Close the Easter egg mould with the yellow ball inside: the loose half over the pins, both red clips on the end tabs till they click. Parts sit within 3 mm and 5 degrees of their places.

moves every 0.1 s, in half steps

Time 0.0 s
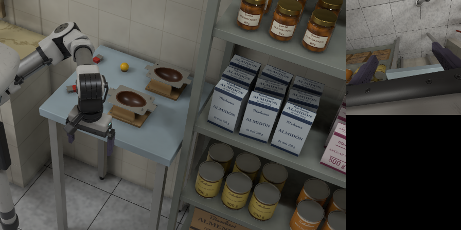C543 R470771495499600500405499532110e445737578

R500500500500500500473
R495502518
R490506545
R479512581500498500500
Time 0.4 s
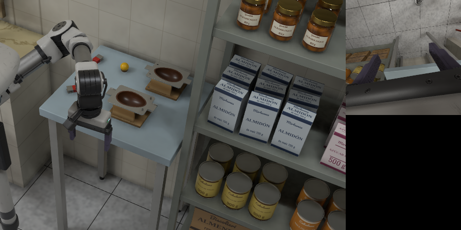C543 R469772502500600500405500532092e442738582

R469518615
R466520634500498500500e399522603
R464522639500496500500e384520598
R464522639e369510585
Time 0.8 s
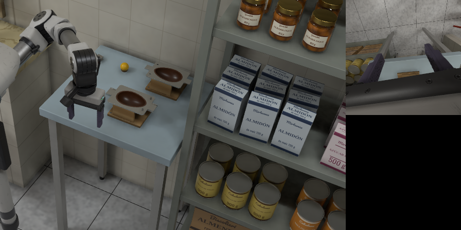C543 R462777530500600500404500529083e423744603

R464522639501498501500e362510572
R463520640501498501500e357506555
R464520639501496501500e355504540
R464522639e362506526
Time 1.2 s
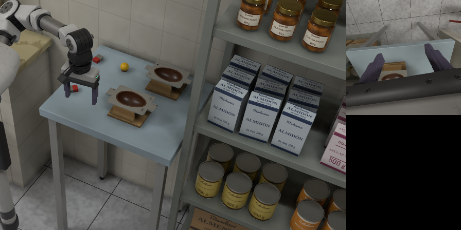C543 R455781559500600500404500527083e393746616

R464522639e366500511
R464520639503498500500e381506503
R463520640503496500500e393500492
R464522639e408508492
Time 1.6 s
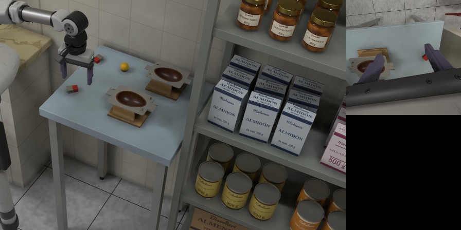C543 R447786588500600500403500526083e367747617

R464526636501496501500e427514491
R464528633e437504487
R466530632e450508489
R466532629503498500500e463520496
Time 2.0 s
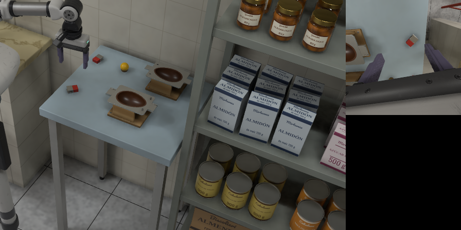C543 R440792616500600499403500524083e353749615

R467536627
R467536627
R468538625501498501500
R468538625503496500500
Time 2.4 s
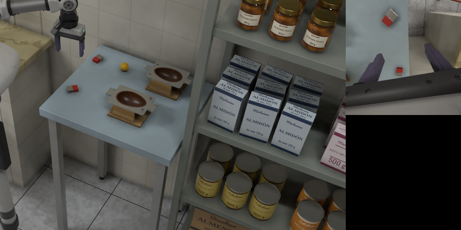C543 R433800643500600499403500523083e349755616

R470538625
R474532608
R482524581501498501500
R491516549
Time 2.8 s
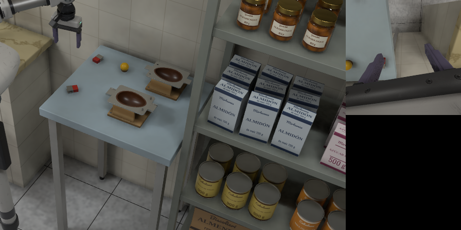C543 R428806664500600499402500521083e352759617

R499506520
hold
R503500500
hold
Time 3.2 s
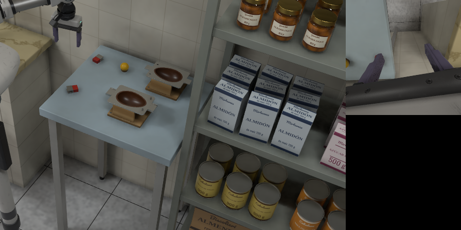C543 R428806665500600500402499521083e353760618

hold
hold
B500497500
B500491500
B500484500
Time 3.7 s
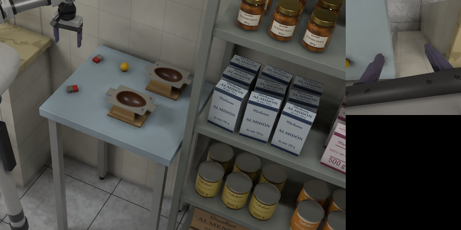C543 R429806665500600500402500521083e354760617

B500479500
B500474500
B499469500
B499465500
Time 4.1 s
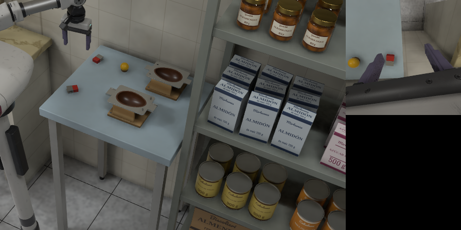C543 R439806661500600500402500521083e364760614

B499462499
B500460499
B500459500
B500458500
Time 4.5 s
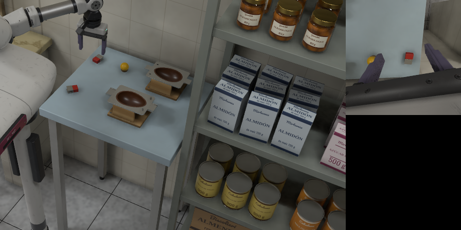C543 R456806656500600500402499521083e380760608

B499458500
B499459500
B500461500
B500464500
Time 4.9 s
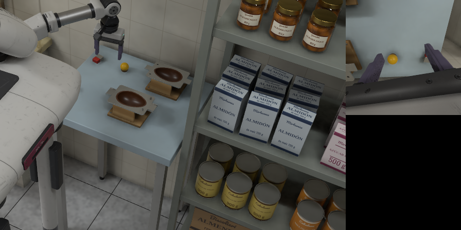C543 R473806650499600500402499521083e397760602

B500468500
B499473500
B500477500
B500482500
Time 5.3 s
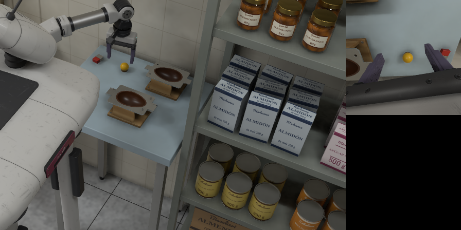C543 R484806645499600500402499521083e409760598

B500488500
hold
hold
hold
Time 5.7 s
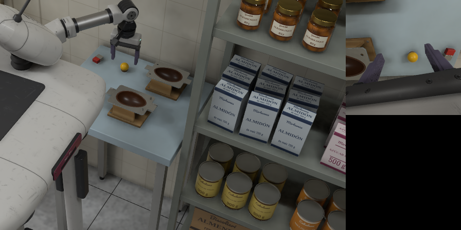C543 R487806644499600500402499521083e412760597

hold
hold
R499516523500500500474
R497536547
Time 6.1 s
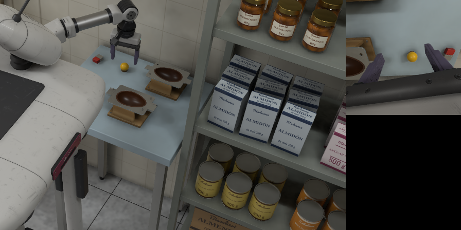C543 R487807646500600500402499521083e412760598

R498558569
R498572581
R497576565
R498570540
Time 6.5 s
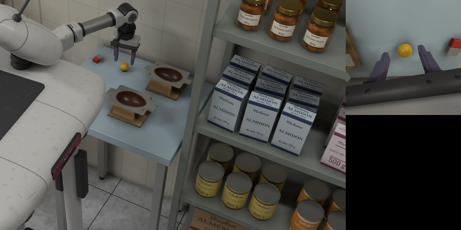C543 R487821661500600499402500521057e421768600

R499554517
R501538504503500500460
R500520500501500501460
R500508500500500500460
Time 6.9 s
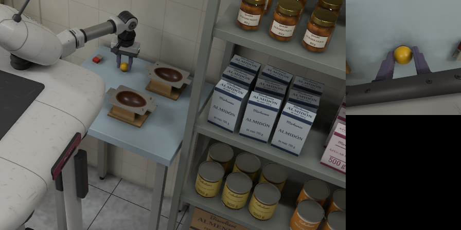C543 R487830663499600500402499521034e422772601

R499502501500500500490
R499502501500500500490
R499502501500500500490
hold
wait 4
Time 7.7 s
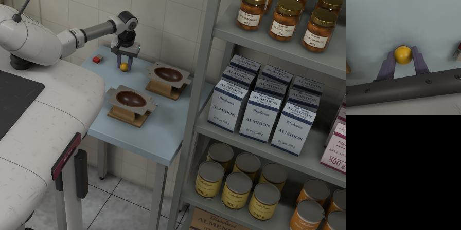C543 R487830663500600500402500521033e422772601

R499482501
R497460497
R504436478500502500500
R509428454500504500500
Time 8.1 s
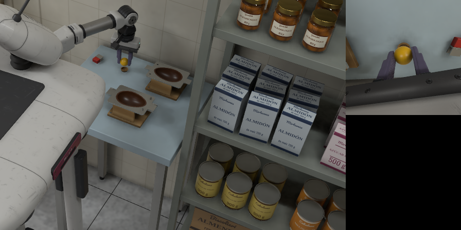C543 R487820660500600500402500522033e421768600

R516434426500508500500
R518448402499510499500
R520462389497510500500
R522470385497510500500
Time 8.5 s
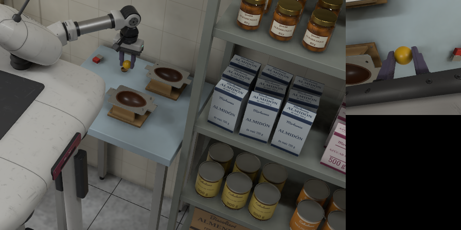C543 R491810639500600501404499529033e412762598

R522482382497512500500
R522488379497512500500
R522494379497512500500
R522498382499512499500
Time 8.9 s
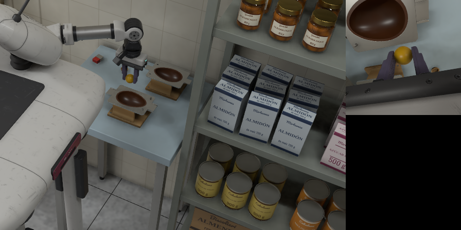C543 R495808614500600501407499537033e407759596

R520502403499510499500
R513502431497506500500
R507500464
R502500487
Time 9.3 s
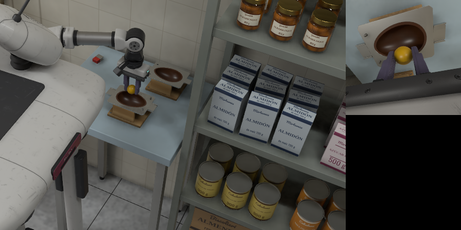C543 R496808601500600500409500541033e407758596

hold
hold
R500514494e500516503
R500530489500498500500e497522503
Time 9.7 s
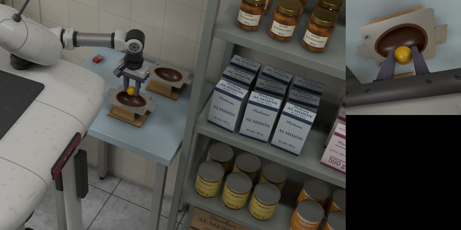C543 R496810600500600500409500541033e407760596

R499546487
R499552487500496500500
R500546492
R500536497
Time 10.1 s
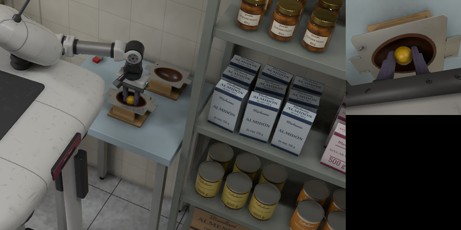C543 R496819598500600500408500539033e406765596

R500522500
R500512500
R500504500
R500502500500500500510
R500502500500500500507
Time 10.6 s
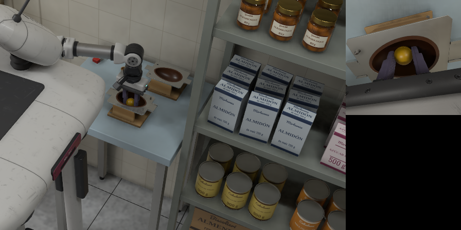C543 R496822598500600500408500539033e406766596

hold
hold
hold
hold
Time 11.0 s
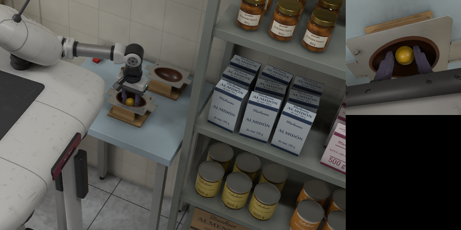C543 R496822598500600500408500539040e406766596

hold
hold
R500478500
R500456503500500497500
R501440510496494487500
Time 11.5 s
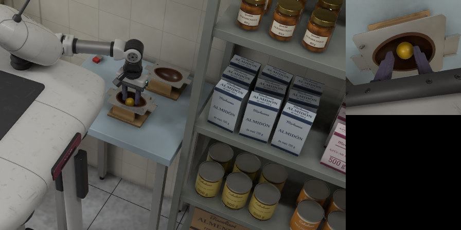C543 R496817599501600500408501539040e406764596

R506436521490484474500
R510450537481472452500
R513466553472464436500
R514472560462462429500
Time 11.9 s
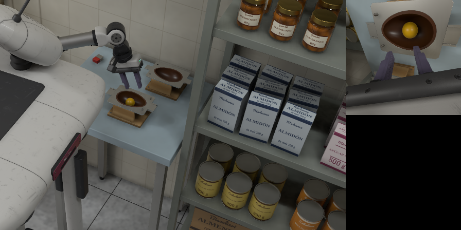C543 R499806608539591487410541514040e394773592

R513472561456462429500
R512474560452462433500
R510474558446464438517
R506476557437464452500
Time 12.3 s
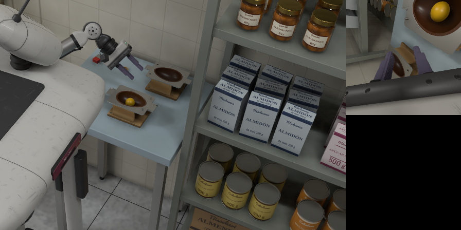C543 R501799620580555475440574469041e388798584

R505482553431464466500
R504486548423464481500
R502492544415466494500
R500498541411468506500
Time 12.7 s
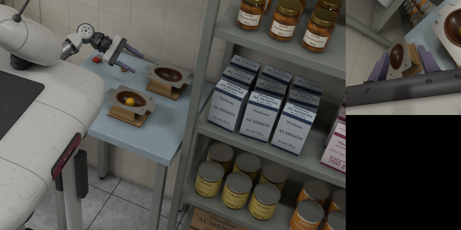C543 R502796631591531473461544419057e391807583

R498502540407470514500
R498502540404470517500
R500502538403472518500
R498502537403474518500e505466514
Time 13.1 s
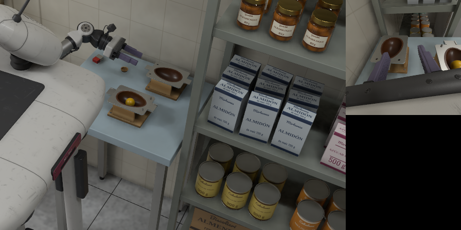C543 R502797639593524472478474406057e392802586

R497502538404474520500e505464514
R497502538404476520500e509466516
R500502538403478518500e515470516
R498502540403478518500e518472516
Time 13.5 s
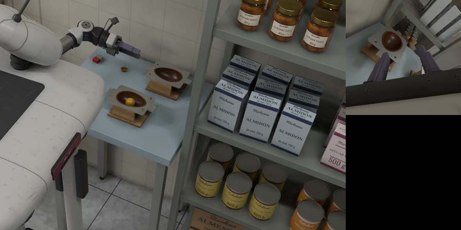C543 R502797647594518472500416446057e395795589

R497502538406480519500e518470516
R497502530422486515500
R499500523444490510500
R501500510470494506500
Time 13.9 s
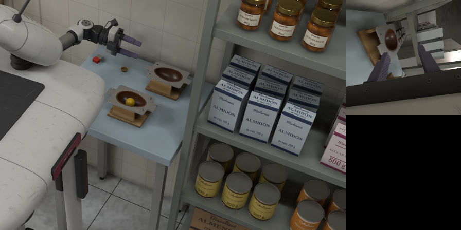C543 R501797653595514472513401494057e399790592

R500500503
hold
hold
R506518497
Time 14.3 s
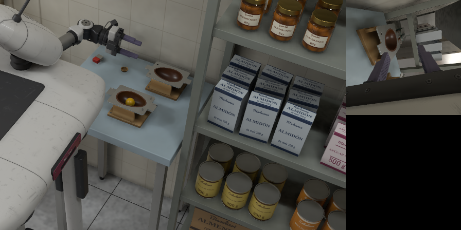C543 R501798653595514472513401496057e399789593

R513538496500502500500
R523554492
R533556492500504500500
R544542486
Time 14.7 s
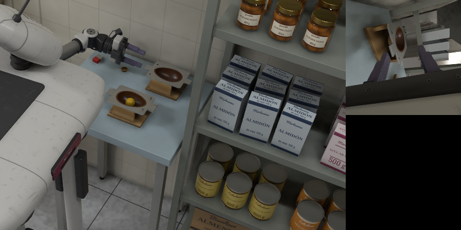C543 R507808652594514470513401496057e403795593

R553522484
R546510485
R533506489
R517502495
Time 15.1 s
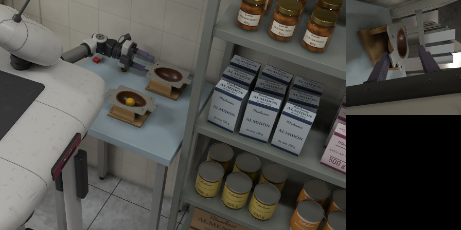C543 R516811649594514470513401496057e407797594

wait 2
R499500501500500500460
R500500500500500500460
R500500500500500500460
hold
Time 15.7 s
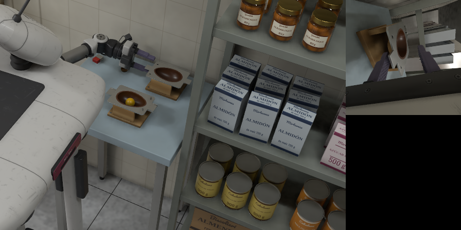C543 R516811649594514470513401496056e407797594

hold
R500500500500500500460
R500498500500500500473
hold
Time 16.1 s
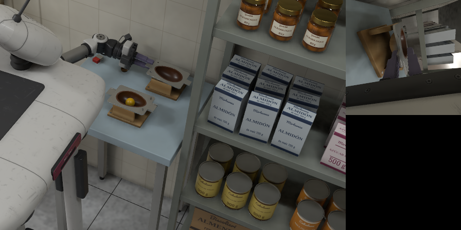C543 R516811649594514470513401496010e407797594

hold
hold
hold
hold
R500482500
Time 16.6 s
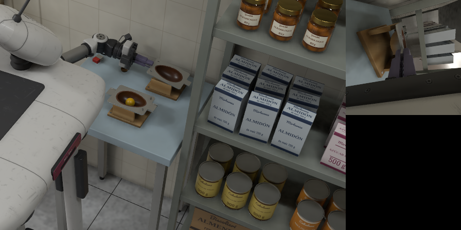C543 R516810649594514470514401496004e407797594

R500464500497498500500
R500448500486496502500
R500446497469496507500
R500458497446492515500
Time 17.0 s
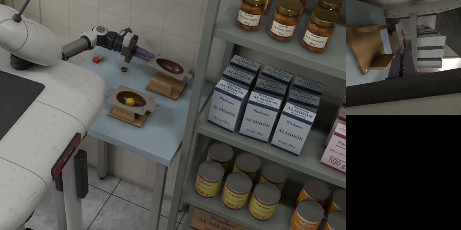C543 R516801649594515470517402507004e405791595

R499472496426488519500e491456505
R497482497414486522500
R497484497413486523500
R499486496413486526500
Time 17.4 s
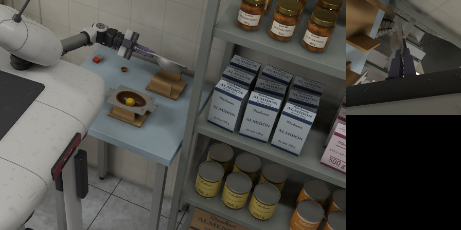C543 R516797648594514470531433567004e403782595

R499486496413486526500
R497488497411486524500
R497492497411486524500
R499498496410486526500
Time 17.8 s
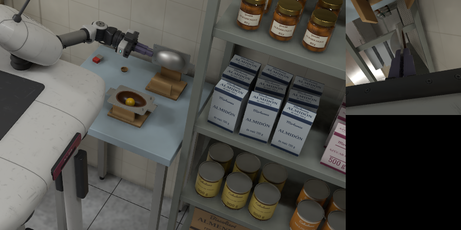C543 R515795647594514470531495595004e403774596

R499502496410486526500e507460502
R499506496411486524500
R499510496411488524500
R499514496411488524500
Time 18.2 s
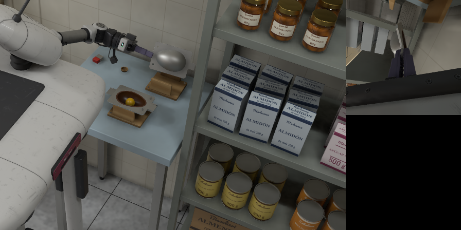C543 R515797646594514469516560578004e404766596

R499514496411486524500
R499514496411486524500
R499514496414486525500
R499522496424488521500e515480502
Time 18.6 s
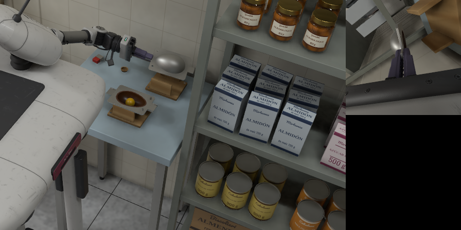C543 R515801645594514470494596527004e407762596

R499530496440492517500e517490504
R500540497464496508500e513512505
R500544500486498502500e507524505
R500536500e503524503
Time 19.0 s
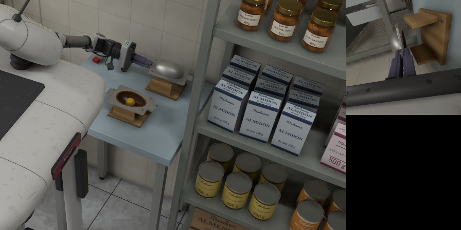C543 R515809645594514469487599504004e410763597

R500518500500500500540e497516500
R500506500500500500540
R500500500500500500540
R500500500500500500540
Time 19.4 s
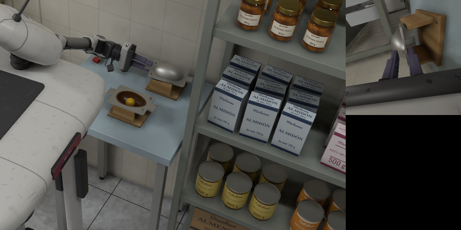C543 R515811645594514469486599504019e410765597

R499500499500500500536
hold
R500500500
hold
hold
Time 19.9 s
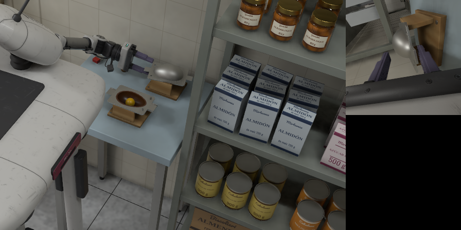C543 R515811645594514469486599504055e410765597

hold
R481498506
R461494511501500499540
R447486516508502503540
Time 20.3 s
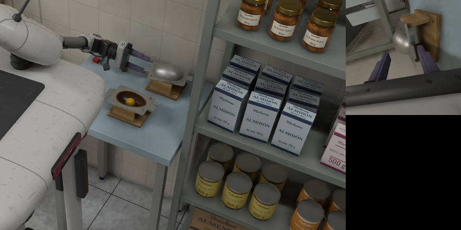C543 R510810646594514470487599505055e408765597

R447480516518504511540
R463472510533510521540
R484466504547516528535
R501470501552522531500
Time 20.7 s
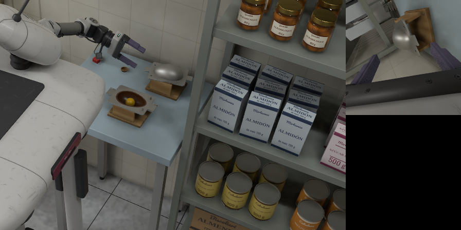C543 R503804648588537469473590533110e407753595

R510478499552526533500e536434492
R517488498551530535500e537454496
R523496498550534533500e543466499
R526502498547536533500e549474504
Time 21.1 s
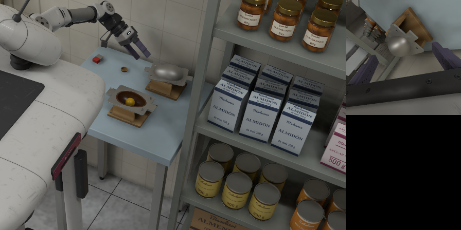C543 R507802648568568471467563570110e415742593

R528504498542540534500e555482504
R528504498541542536500e562486505
R530502497538544536500e565492506
R527502497534546537500e571498506
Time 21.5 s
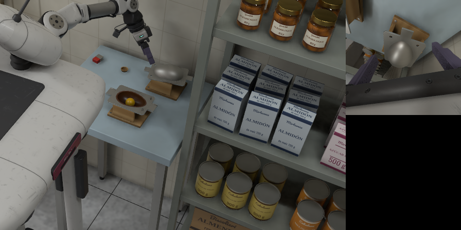C543 R513803647539589477482531593110e427739594

R526502498530548538500e579504506
R526502498525550539500e585514506
R526500498520548539500e589514500
R520500498514540533500
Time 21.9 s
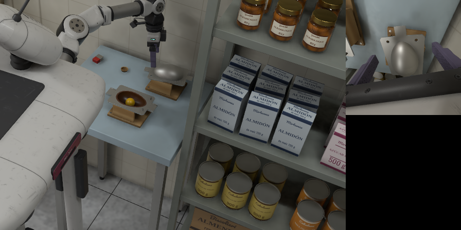C543 R518803647507599486511513598110e445741595

R514500498509528524500
R507500499505514512500
R503500500501506504500
hold
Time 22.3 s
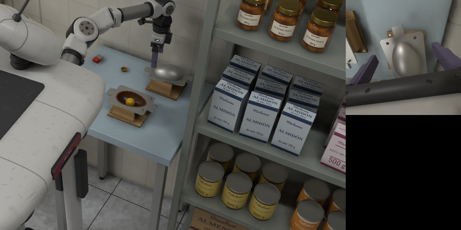C543 R519803647497599489521512597110e453742594

hold
R519514494
R537528490
R556544487500498500500
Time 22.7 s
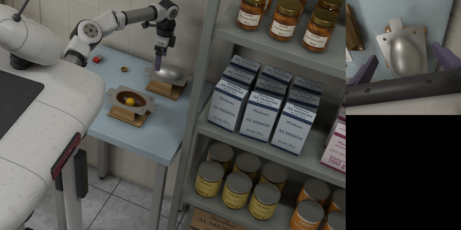C543 R524807646497599489520512597110e456744594

R561550487
R549542488
R527528494
R510512499
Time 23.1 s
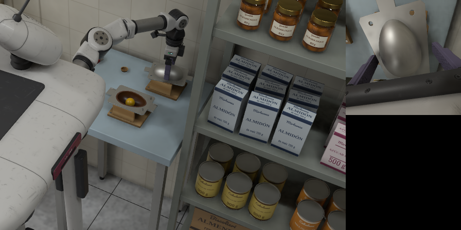C543 R533815643497599489519512597110e465750593

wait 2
R499500501500500500460
R500500500500500500460
R500500500500500500460
hold
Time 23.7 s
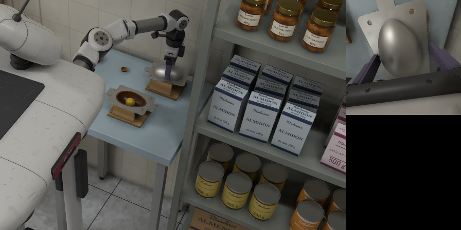C543 R533815643497599489520512597095e465750593

R500500500500500500460
R500500500500500500490
R500500500500500500490
R500500500500500500490
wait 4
R500484500
R499470499500504500500
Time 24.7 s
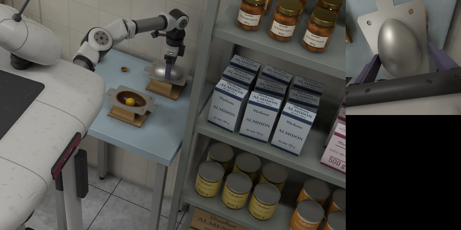C543 R533814644497599489520512597095e465750593

R496458493500520497500
R489458485502540496500
R484468479505562493500
R480482472503580492500
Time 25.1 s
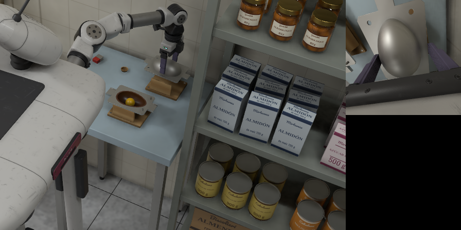C543 R531807640498600492553508584095e459744593

R479490468503588492500e439488510
R479492468505588493500e440498512
R479494468504588496500e444506510
R479494468504590496500e449514512
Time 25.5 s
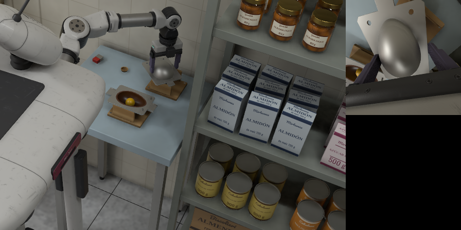C543 R526805633499600496594502534095e447743595

R479496468504590496500e449512509
R479498468506588497500
R479498468506588497500
R479500468506590500500
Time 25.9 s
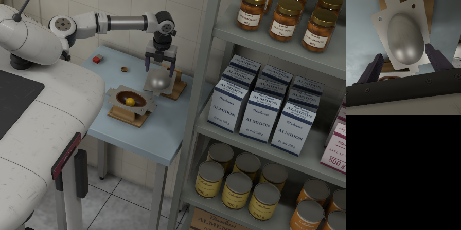C543 R521804627502600501595499468085e436744596

R479504471506586500460
R488504481503554500460
R496502493501520501460
hold
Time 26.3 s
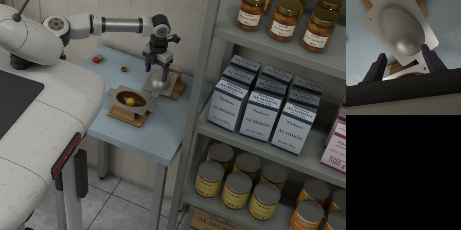C543 R519805623502600503579500439064e431744597

R500500500500500500460
R499500501500498500460
R500500500500500500460
R500500500500500500472
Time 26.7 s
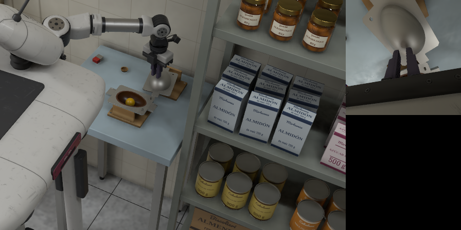C543 R519805623502600503579500439006e431744597

R500500500
R500500500500500500540
R504500504499494501540
R508500509498486504540
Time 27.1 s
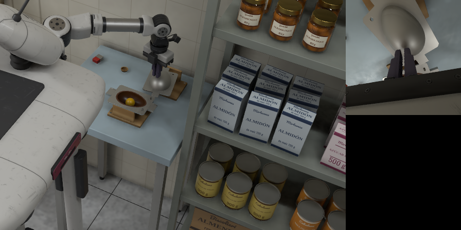C543 R519805624501600502581500442013e432744597

R515500516498476507540
R520498522498468510540
R526496525498462513540
R526498525499460514540
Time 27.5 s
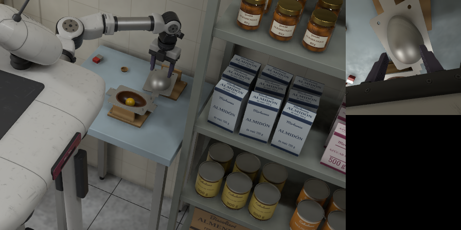C543 R523805628494600500591506459064e442744596

R522498521500466511540
R515498516501476507532
R507498510501486504500
hold
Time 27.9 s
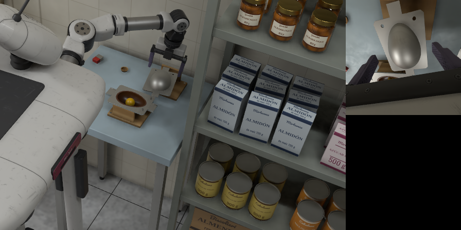C543 R527804631487599498597512478110e452745595

R501500501
hold
hold
R499514493
R499530487
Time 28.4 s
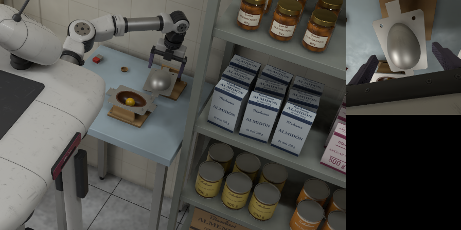C543 R527806631488599499597512478110e452746595

R498544483
R497546481
R498536486
R498522491
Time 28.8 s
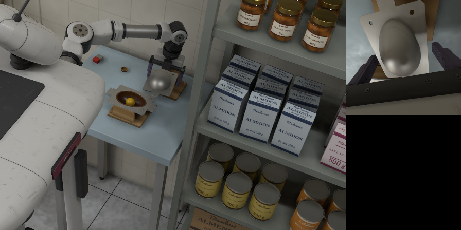C543 R526814627487599499597512478110e449749597

R500510497
hold
hold
R500500500499502501460
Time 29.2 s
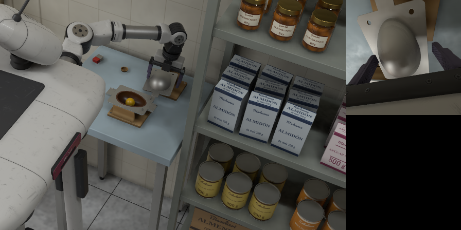C543 R526815627487599499597512478110e449749597

R500500500499502501460
R500500500500500500460
R500500500501500499460
R500500500500500500490
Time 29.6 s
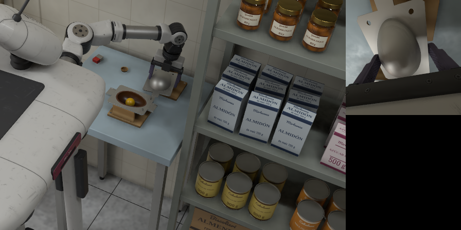C543 R526815627487599498597512477095e449749597

R500500500500500500490
R500500500500500500490
hold
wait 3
R499494496
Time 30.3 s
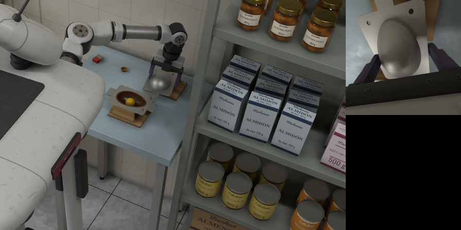C543 R526815627487599498597512477095e450749597

R497488494
R497484494
R497484494
R499488496
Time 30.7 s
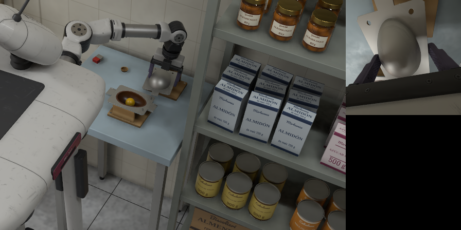C543 R526813626487599498597512477095e448748597

hold
hold
hold
R500482500
R499466499500504500500
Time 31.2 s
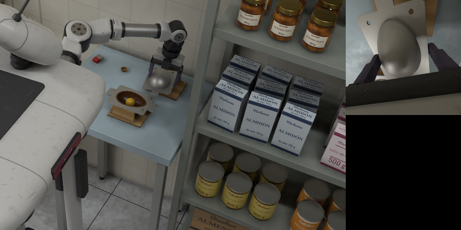C543 R526812626487599498597512477095e448747596

R493458493499522499500
R486460485499544496500
R478472479497566494500
R473484473497584494500
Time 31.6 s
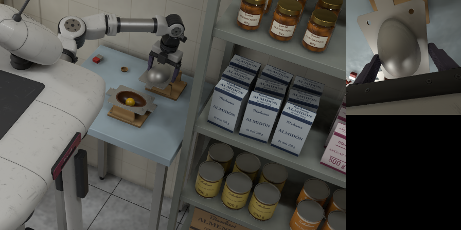C543 R523804623490600501586509449095e443743596

R471494472497592494500
R470500470500592494500
R470506470502592496500
R472508469503592497500
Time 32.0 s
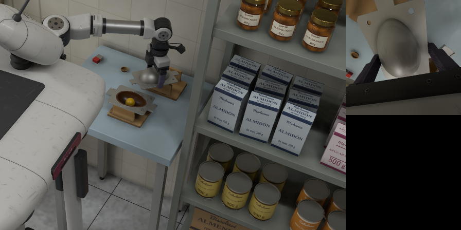C543 R516804617497600506534506406095e430744596

R473506471504592499500
R473506473506588500500
R477506478506572500500
R484504482503552500500
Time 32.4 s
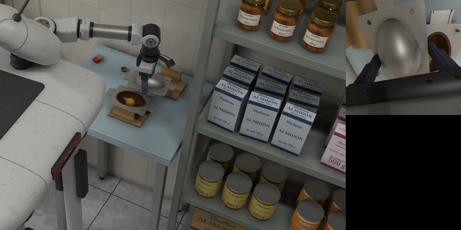C543 R511805611503599510473510404095e419747596

R492500491501528501500
hold
R500498500500502500500
hold
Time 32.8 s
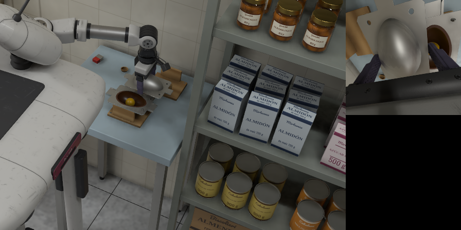C543 R510805610504599510461511409095e418748596

hold
R486502485
R470504470500500497500
R452506454
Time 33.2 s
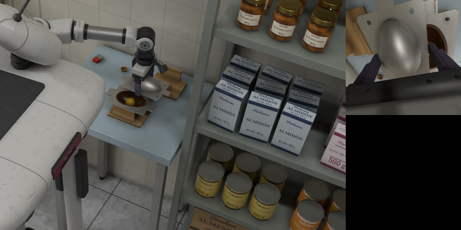C543 R508806608505599510460511409095e414748595

R440508444497500497500
R447516448
R463522463499500499500
R482526481
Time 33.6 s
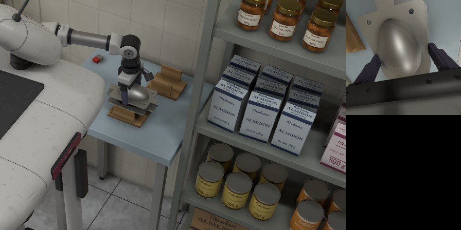C543 R496809597507599509461511409095e402749592

R495524494
R501518499
R501512499
R496508498500498503500
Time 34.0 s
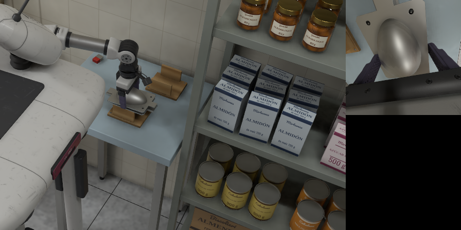C543 R495813597507599509461511409095e401750592

R493508498500496503500
R493506498501496501500
hold
R494502500499498501500
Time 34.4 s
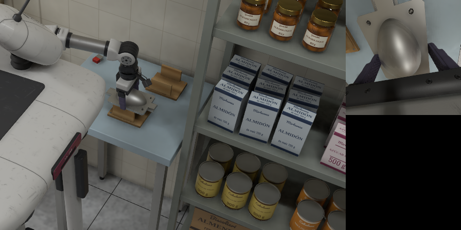C543 R495814597506599511461512409095e401750592

R494502503498502504500
R493502504500504503500
R494502505500504503500
R494502505500504503500
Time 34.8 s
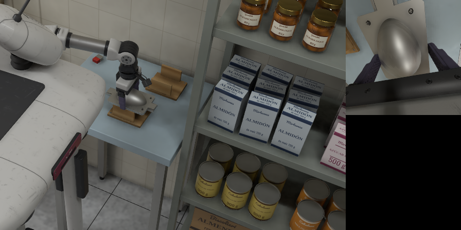C543 R495814597506599510460511409095e401750592

R494502505500506503500
R495502507
R495502507501506501500
hold
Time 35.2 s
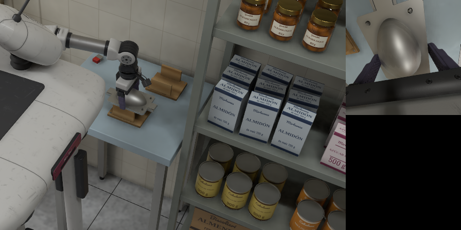C543 R495814597506599509459511410095e401750592

hold
R500504503500500503500
R500508500500496503515
R501508499501494501500
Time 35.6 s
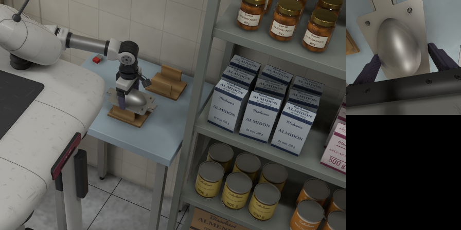C543 R495814597506599510459511410095e402750592

hold
hold
hold
hold
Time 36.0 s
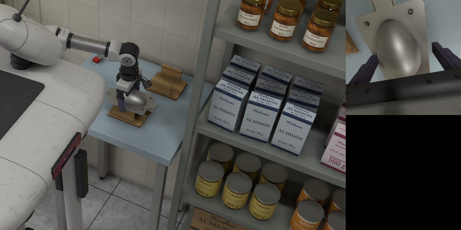C543 R495815597505599510461511409110e402750592

hold
hold
R500478500
R499456501500500500460
R492440515497492500460
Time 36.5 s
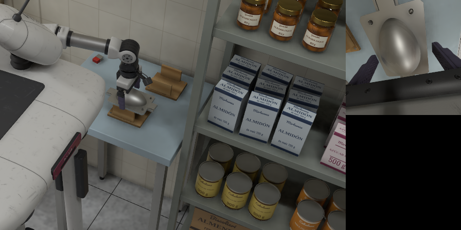C543 R495811597505599510461511409110e402748591

R483436532497482500460
R469454561496466498500
R455478587494452497460
R446502604494444497467e475514493
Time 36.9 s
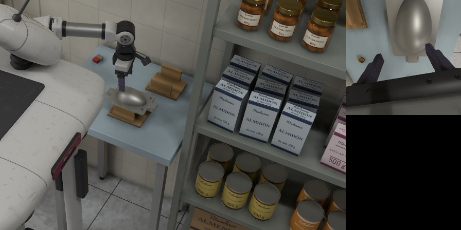C543 R489801609504600508483508402079e398745588

R442514608496440498500
R442524608496440498500
R442530608496440498500
R443536609496440498500
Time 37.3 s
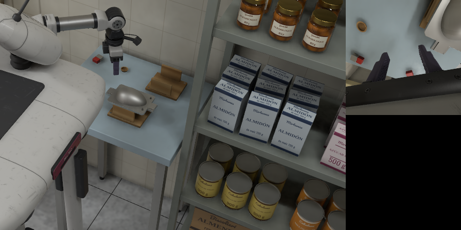C543 R479804629503600505522504403060e395749589

R444540608497440500500
R446540607497440500500
R445540605497440500500
R443540607499440501500
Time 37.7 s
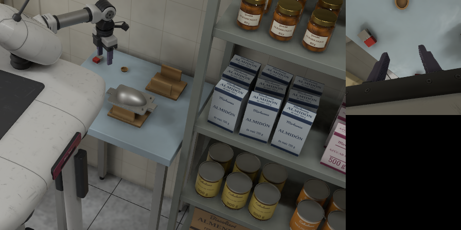C543 R466813655501600501566500425060e400754592

R446540604499444501500
R458532585499454501500
R472522558501468501500
R486510529501484501500
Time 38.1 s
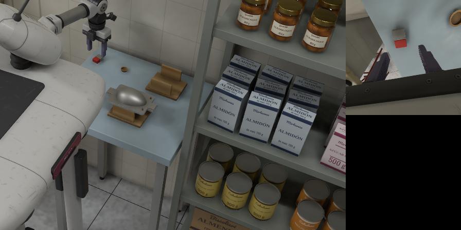C543 R457820673500600500588499452060e409760597

R495504510501494501500
hold
hold
R503518500500508500491
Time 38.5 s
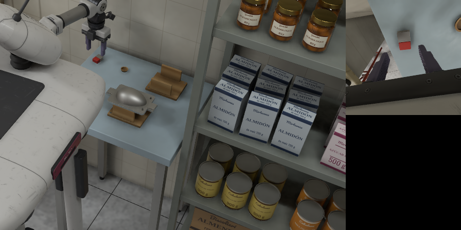C543 R456821674500600500589500454060e410760597

R503536497500516500500
R503548497500516500500
R501544499500510500500
R501534499
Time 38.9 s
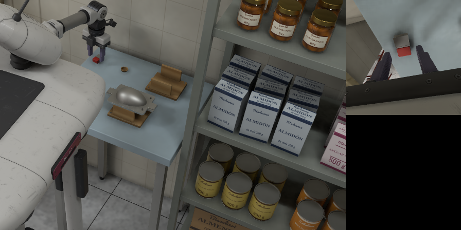C543 R457829674500600500584500446051e409765597

R501522499
hold
R500502500
hold
R500500500500500500460
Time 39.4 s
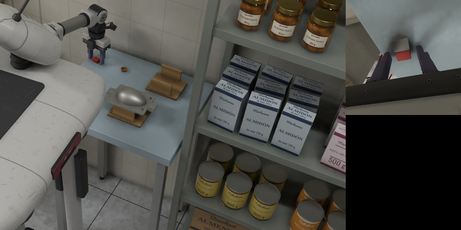C543 R457832674500600500584500446051e409766597

R500500500500500500460
R500500500500500500460
R500500500500500500460
R500500500500500500469
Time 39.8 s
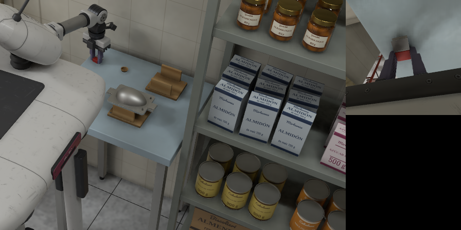C543 R457832674500600500584500446027e409766598

hold
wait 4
R500478497500502500500
R502458490500508500500
R505450461500532500500
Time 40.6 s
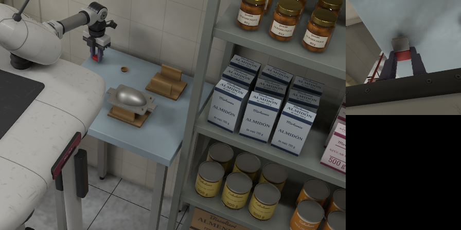C543 R457828673500600500583500444027e409764597

R506456427500558500500
R507464401500576500500
R509470389497584500500
R512476386497584500500
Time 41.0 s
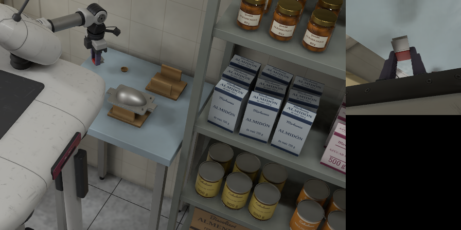C543 R458820654500600501545501410027e394757590

R515480389497580500500
R515486392497572500500
R516490393496566501500
R519496396499558501500
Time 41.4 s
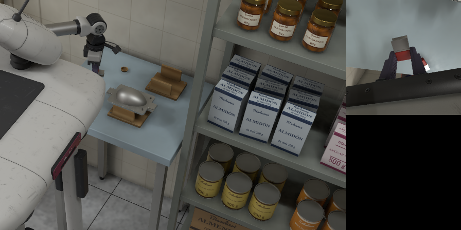C543 R461816631500600501492501400027e384754583

R518502402499552501500
R516502420497540500500
R512502442497528500500
R507502469
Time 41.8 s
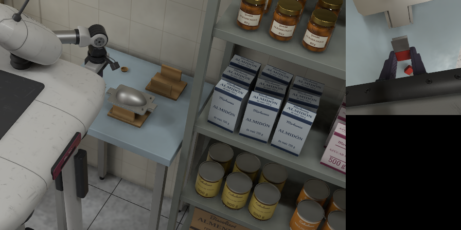C543 R463817614500600500463500407027e380754580

hold
hold
hold
R509500498500502500500
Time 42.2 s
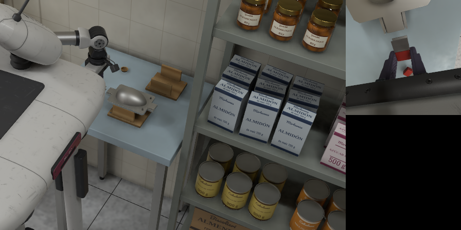C543 R464817612500600500461500408027e380754580

R516500496
R521500494
R523500492
R523500490
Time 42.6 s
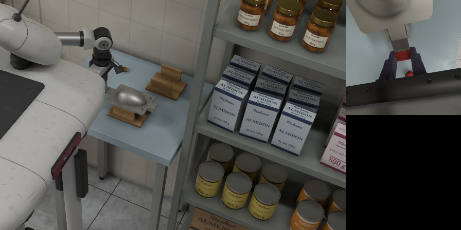C543 R468816611500600500461500408027e383753582

R522500491
R522502491
R520502492
R517502492
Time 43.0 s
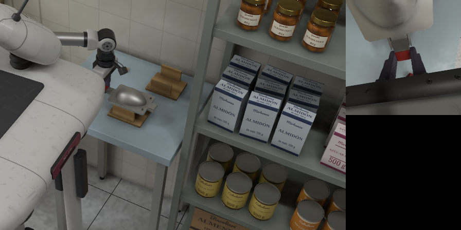C543 R471816610499600501461500408027e385753584

R517502492
R504502499e494512500
R490502504
R487502504
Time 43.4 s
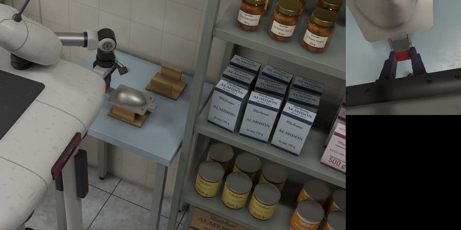C543 R471816610499600500461500408027e385754584

hold
hold
R497502500500500500519
R500502500
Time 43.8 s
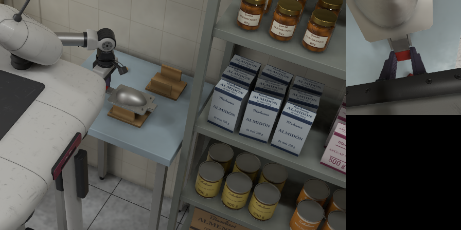C543 R471816610500600500461500408027e385754584

R500502500
hold
hold
hold
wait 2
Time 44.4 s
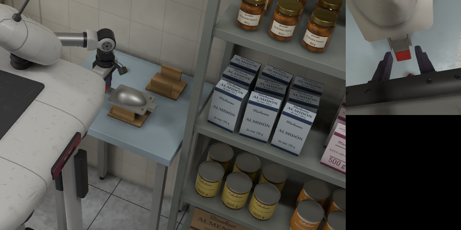C543 R471817610500600500461500408046e385754584

R494472503500498500500
R484450509500490500515
R449462530501470499500
R413492550500448500500
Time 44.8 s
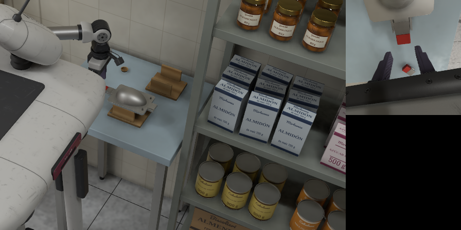C543 R464810614500600500475500403053e382751581

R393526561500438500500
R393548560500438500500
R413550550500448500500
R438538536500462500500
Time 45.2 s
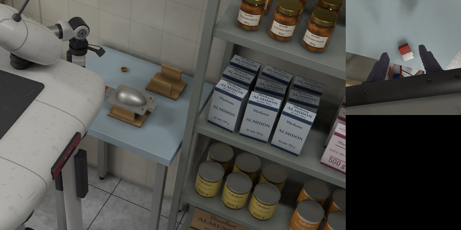C543 R444819626500600499517499401061e372754573

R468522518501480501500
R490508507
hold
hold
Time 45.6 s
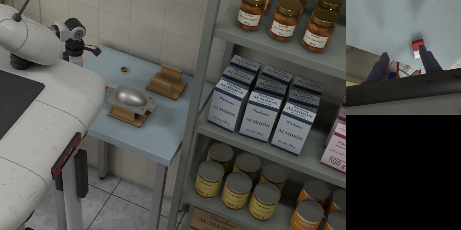C543 R441820628500600500522500402061e371755572

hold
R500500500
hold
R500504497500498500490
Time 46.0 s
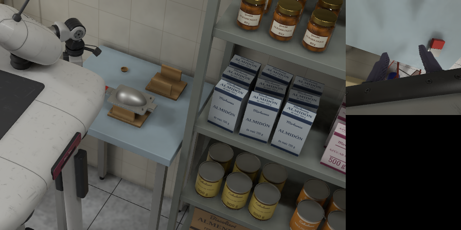C543 R441820628500600500522500402061e371755572

R499520482499488499500
R500538467499478499500
R500546473500482500500
R499544487
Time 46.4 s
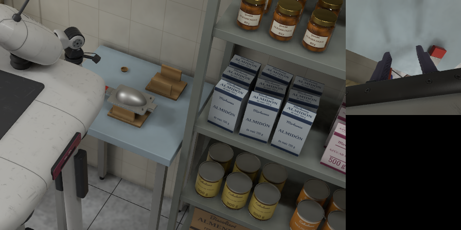C543 R441828623500600500533500406051e369757570

R500534494
R500522500
R500510500
hold
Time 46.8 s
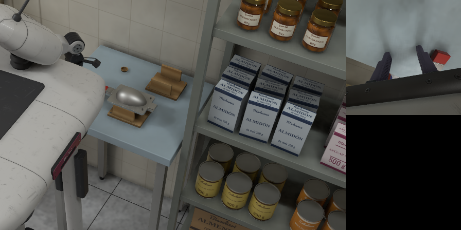C543 R441832622500600500533500406051e369760571

hold
R500500500500500500460
R500500500500500500460
R500500500500500500460
hold
R500500500500500500460
R500500500500500500470
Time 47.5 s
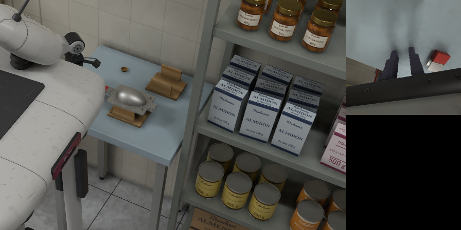C543 R441832622500600500533500406015e369760571

hold
hold
hold
hold
R500472494500504500540
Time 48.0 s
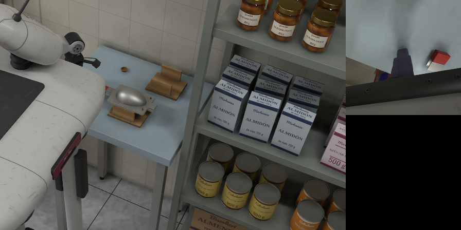C543 R441832622500600500533500406000e369760571

R501448483500514500540
R502446449500542500540
R506462418500568500540
R505476420500570500540
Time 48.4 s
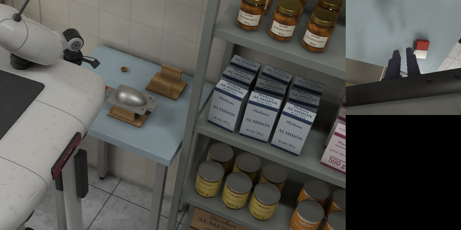C543 R442822612500600500505500400021e365755565

R504484439500554500540
R504492466497530500500
R502498487
hold
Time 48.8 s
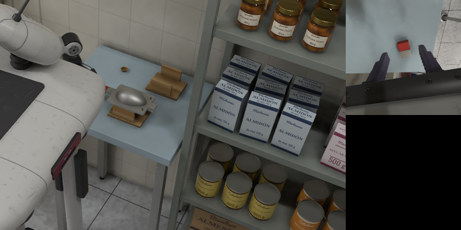C543 R442820604500600500479500402061e363754562

hold
R499520499500498500490
R499538499
R499548499500498500500
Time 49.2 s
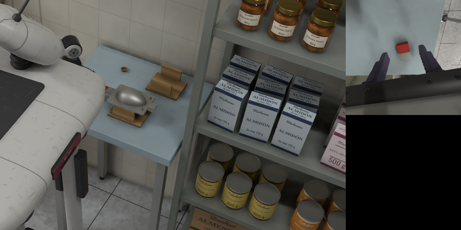C543 R442824604500600500480500402061e362756562

R499548501
R499538499
R500522500e500516503
R500510500e499512501
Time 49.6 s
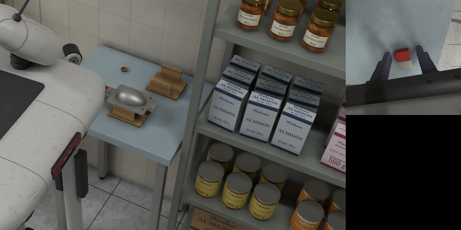C543 R442832604500600500481500402051e362760563

hold
hold
R500500500500500500460
R500500500500500500460
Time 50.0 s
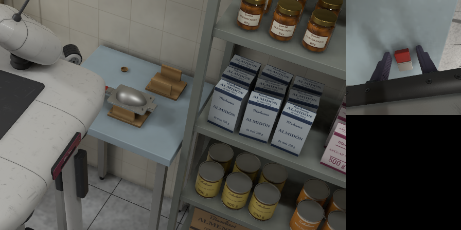C543 R442832604500600500481500402051e362761563

R500500500500500500460
R500498500500500500460
R500498500500500500468
hold
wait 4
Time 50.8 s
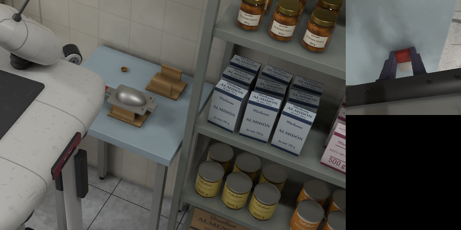C543 R442832604500600500481500402027e362761563

R503474500
R510444499
R536422492500502500500
R566414486500504500500
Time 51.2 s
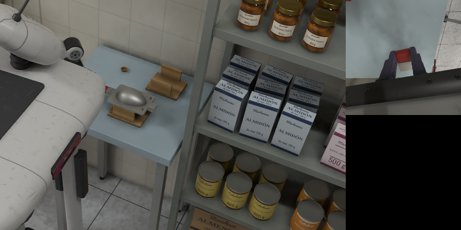C543 R445822603500600500480500402027e364756564

R588414484500506500500
R599418480500506500500
R604428478500506500500
R610440478499508499500
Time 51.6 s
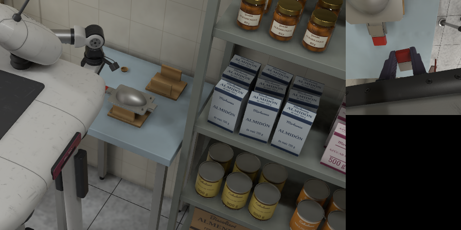C543 R465805599499600500476500403027e378745575

R619464475499508499500e596486566
R626484474500508500500e604514575
R629496474501508499500
R628500474501510499500
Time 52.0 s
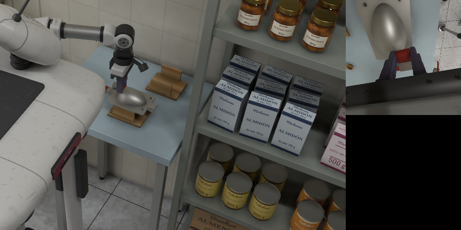C543 R491800593499600500470500405027e401744589

R627502473500510497500
R627506473499508499500
R624520476500508500500
R613536478501508499500
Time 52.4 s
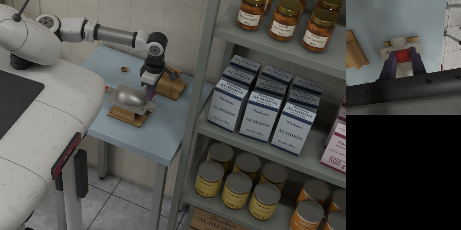C543 R517802587499600499464499407027e428744596

R586556484501506499500
R554566491501504499500
R523560498
R503546503
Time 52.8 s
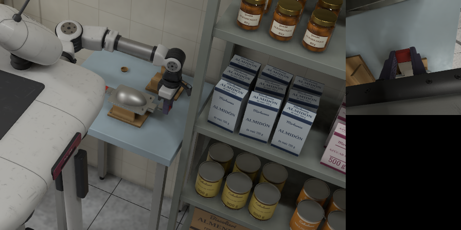C543 R531814584499600500461500408027e442749598

R497524503
R497508503
hold
hold
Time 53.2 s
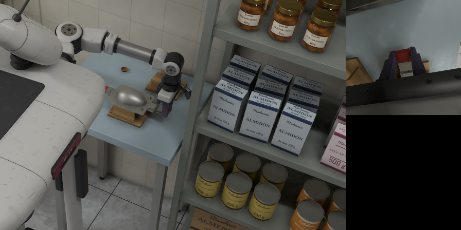C543 R530817585500600500461500408027e441751598

R493500501
R484498504
R479498506
R478500509
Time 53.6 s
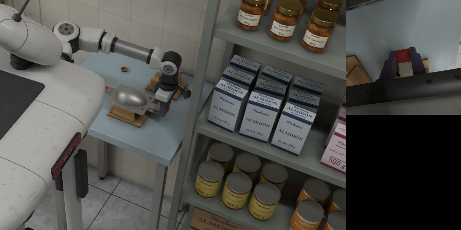C543 R527817585500600500461500408027e439750598

R478500509
R478498509
R480498508
R483498508
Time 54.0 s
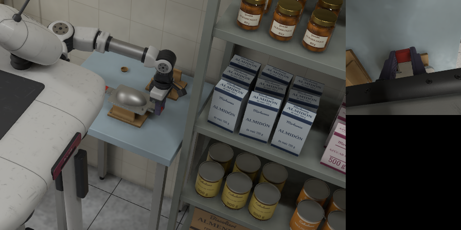C543 R523817587500600500461500408027e434751598

R484498506
R484498506
R497498500
R512498495
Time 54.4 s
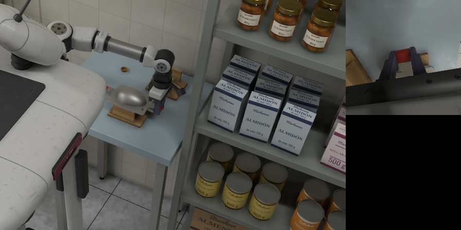C543 R523817587501600500461500408027e433751598

R513498493
hold
hold
R504498499499500499519
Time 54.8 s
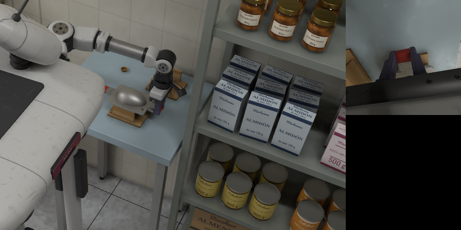C543 R523817587499600500461500408027e435750599

R501498499
R501498499
R501494499
R500480500
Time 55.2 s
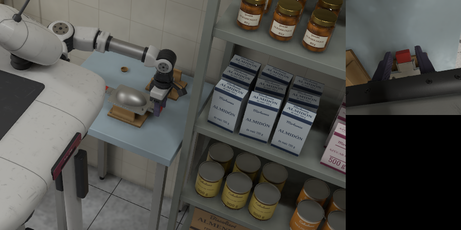C543 R524816587500600500461500408046e435750598

R497460500500500500531
R492436494
R484416485
R467406473e470462485
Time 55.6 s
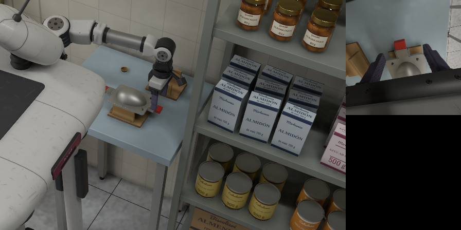C543 R521801585500600500461500408077e432744596

R459408464e466488493
R463426469e473498497
R473450479
R485474487
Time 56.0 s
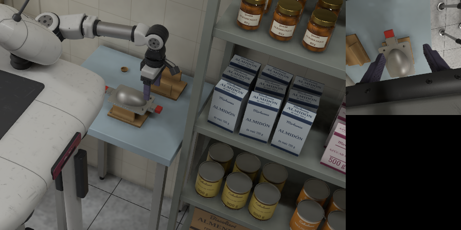C543 R514787579500600500461500408077e426741595

hold
R500500500
hold
hold
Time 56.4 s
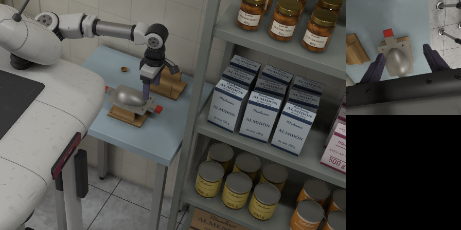C543 R513787579500600500461500408077e426741595

hold
hold
hold
hold
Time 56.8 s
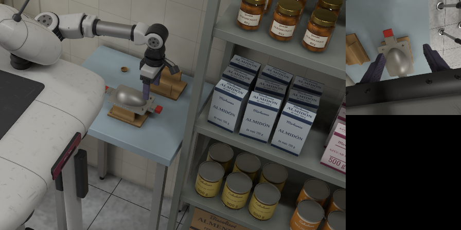C543 R513787579500600500461500408077e426741595

hold
hold
hold
hold
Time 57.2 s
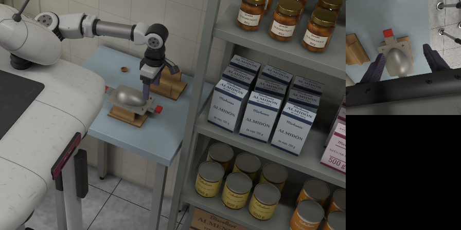C543 R513787579500600500461500408077e426741595

done
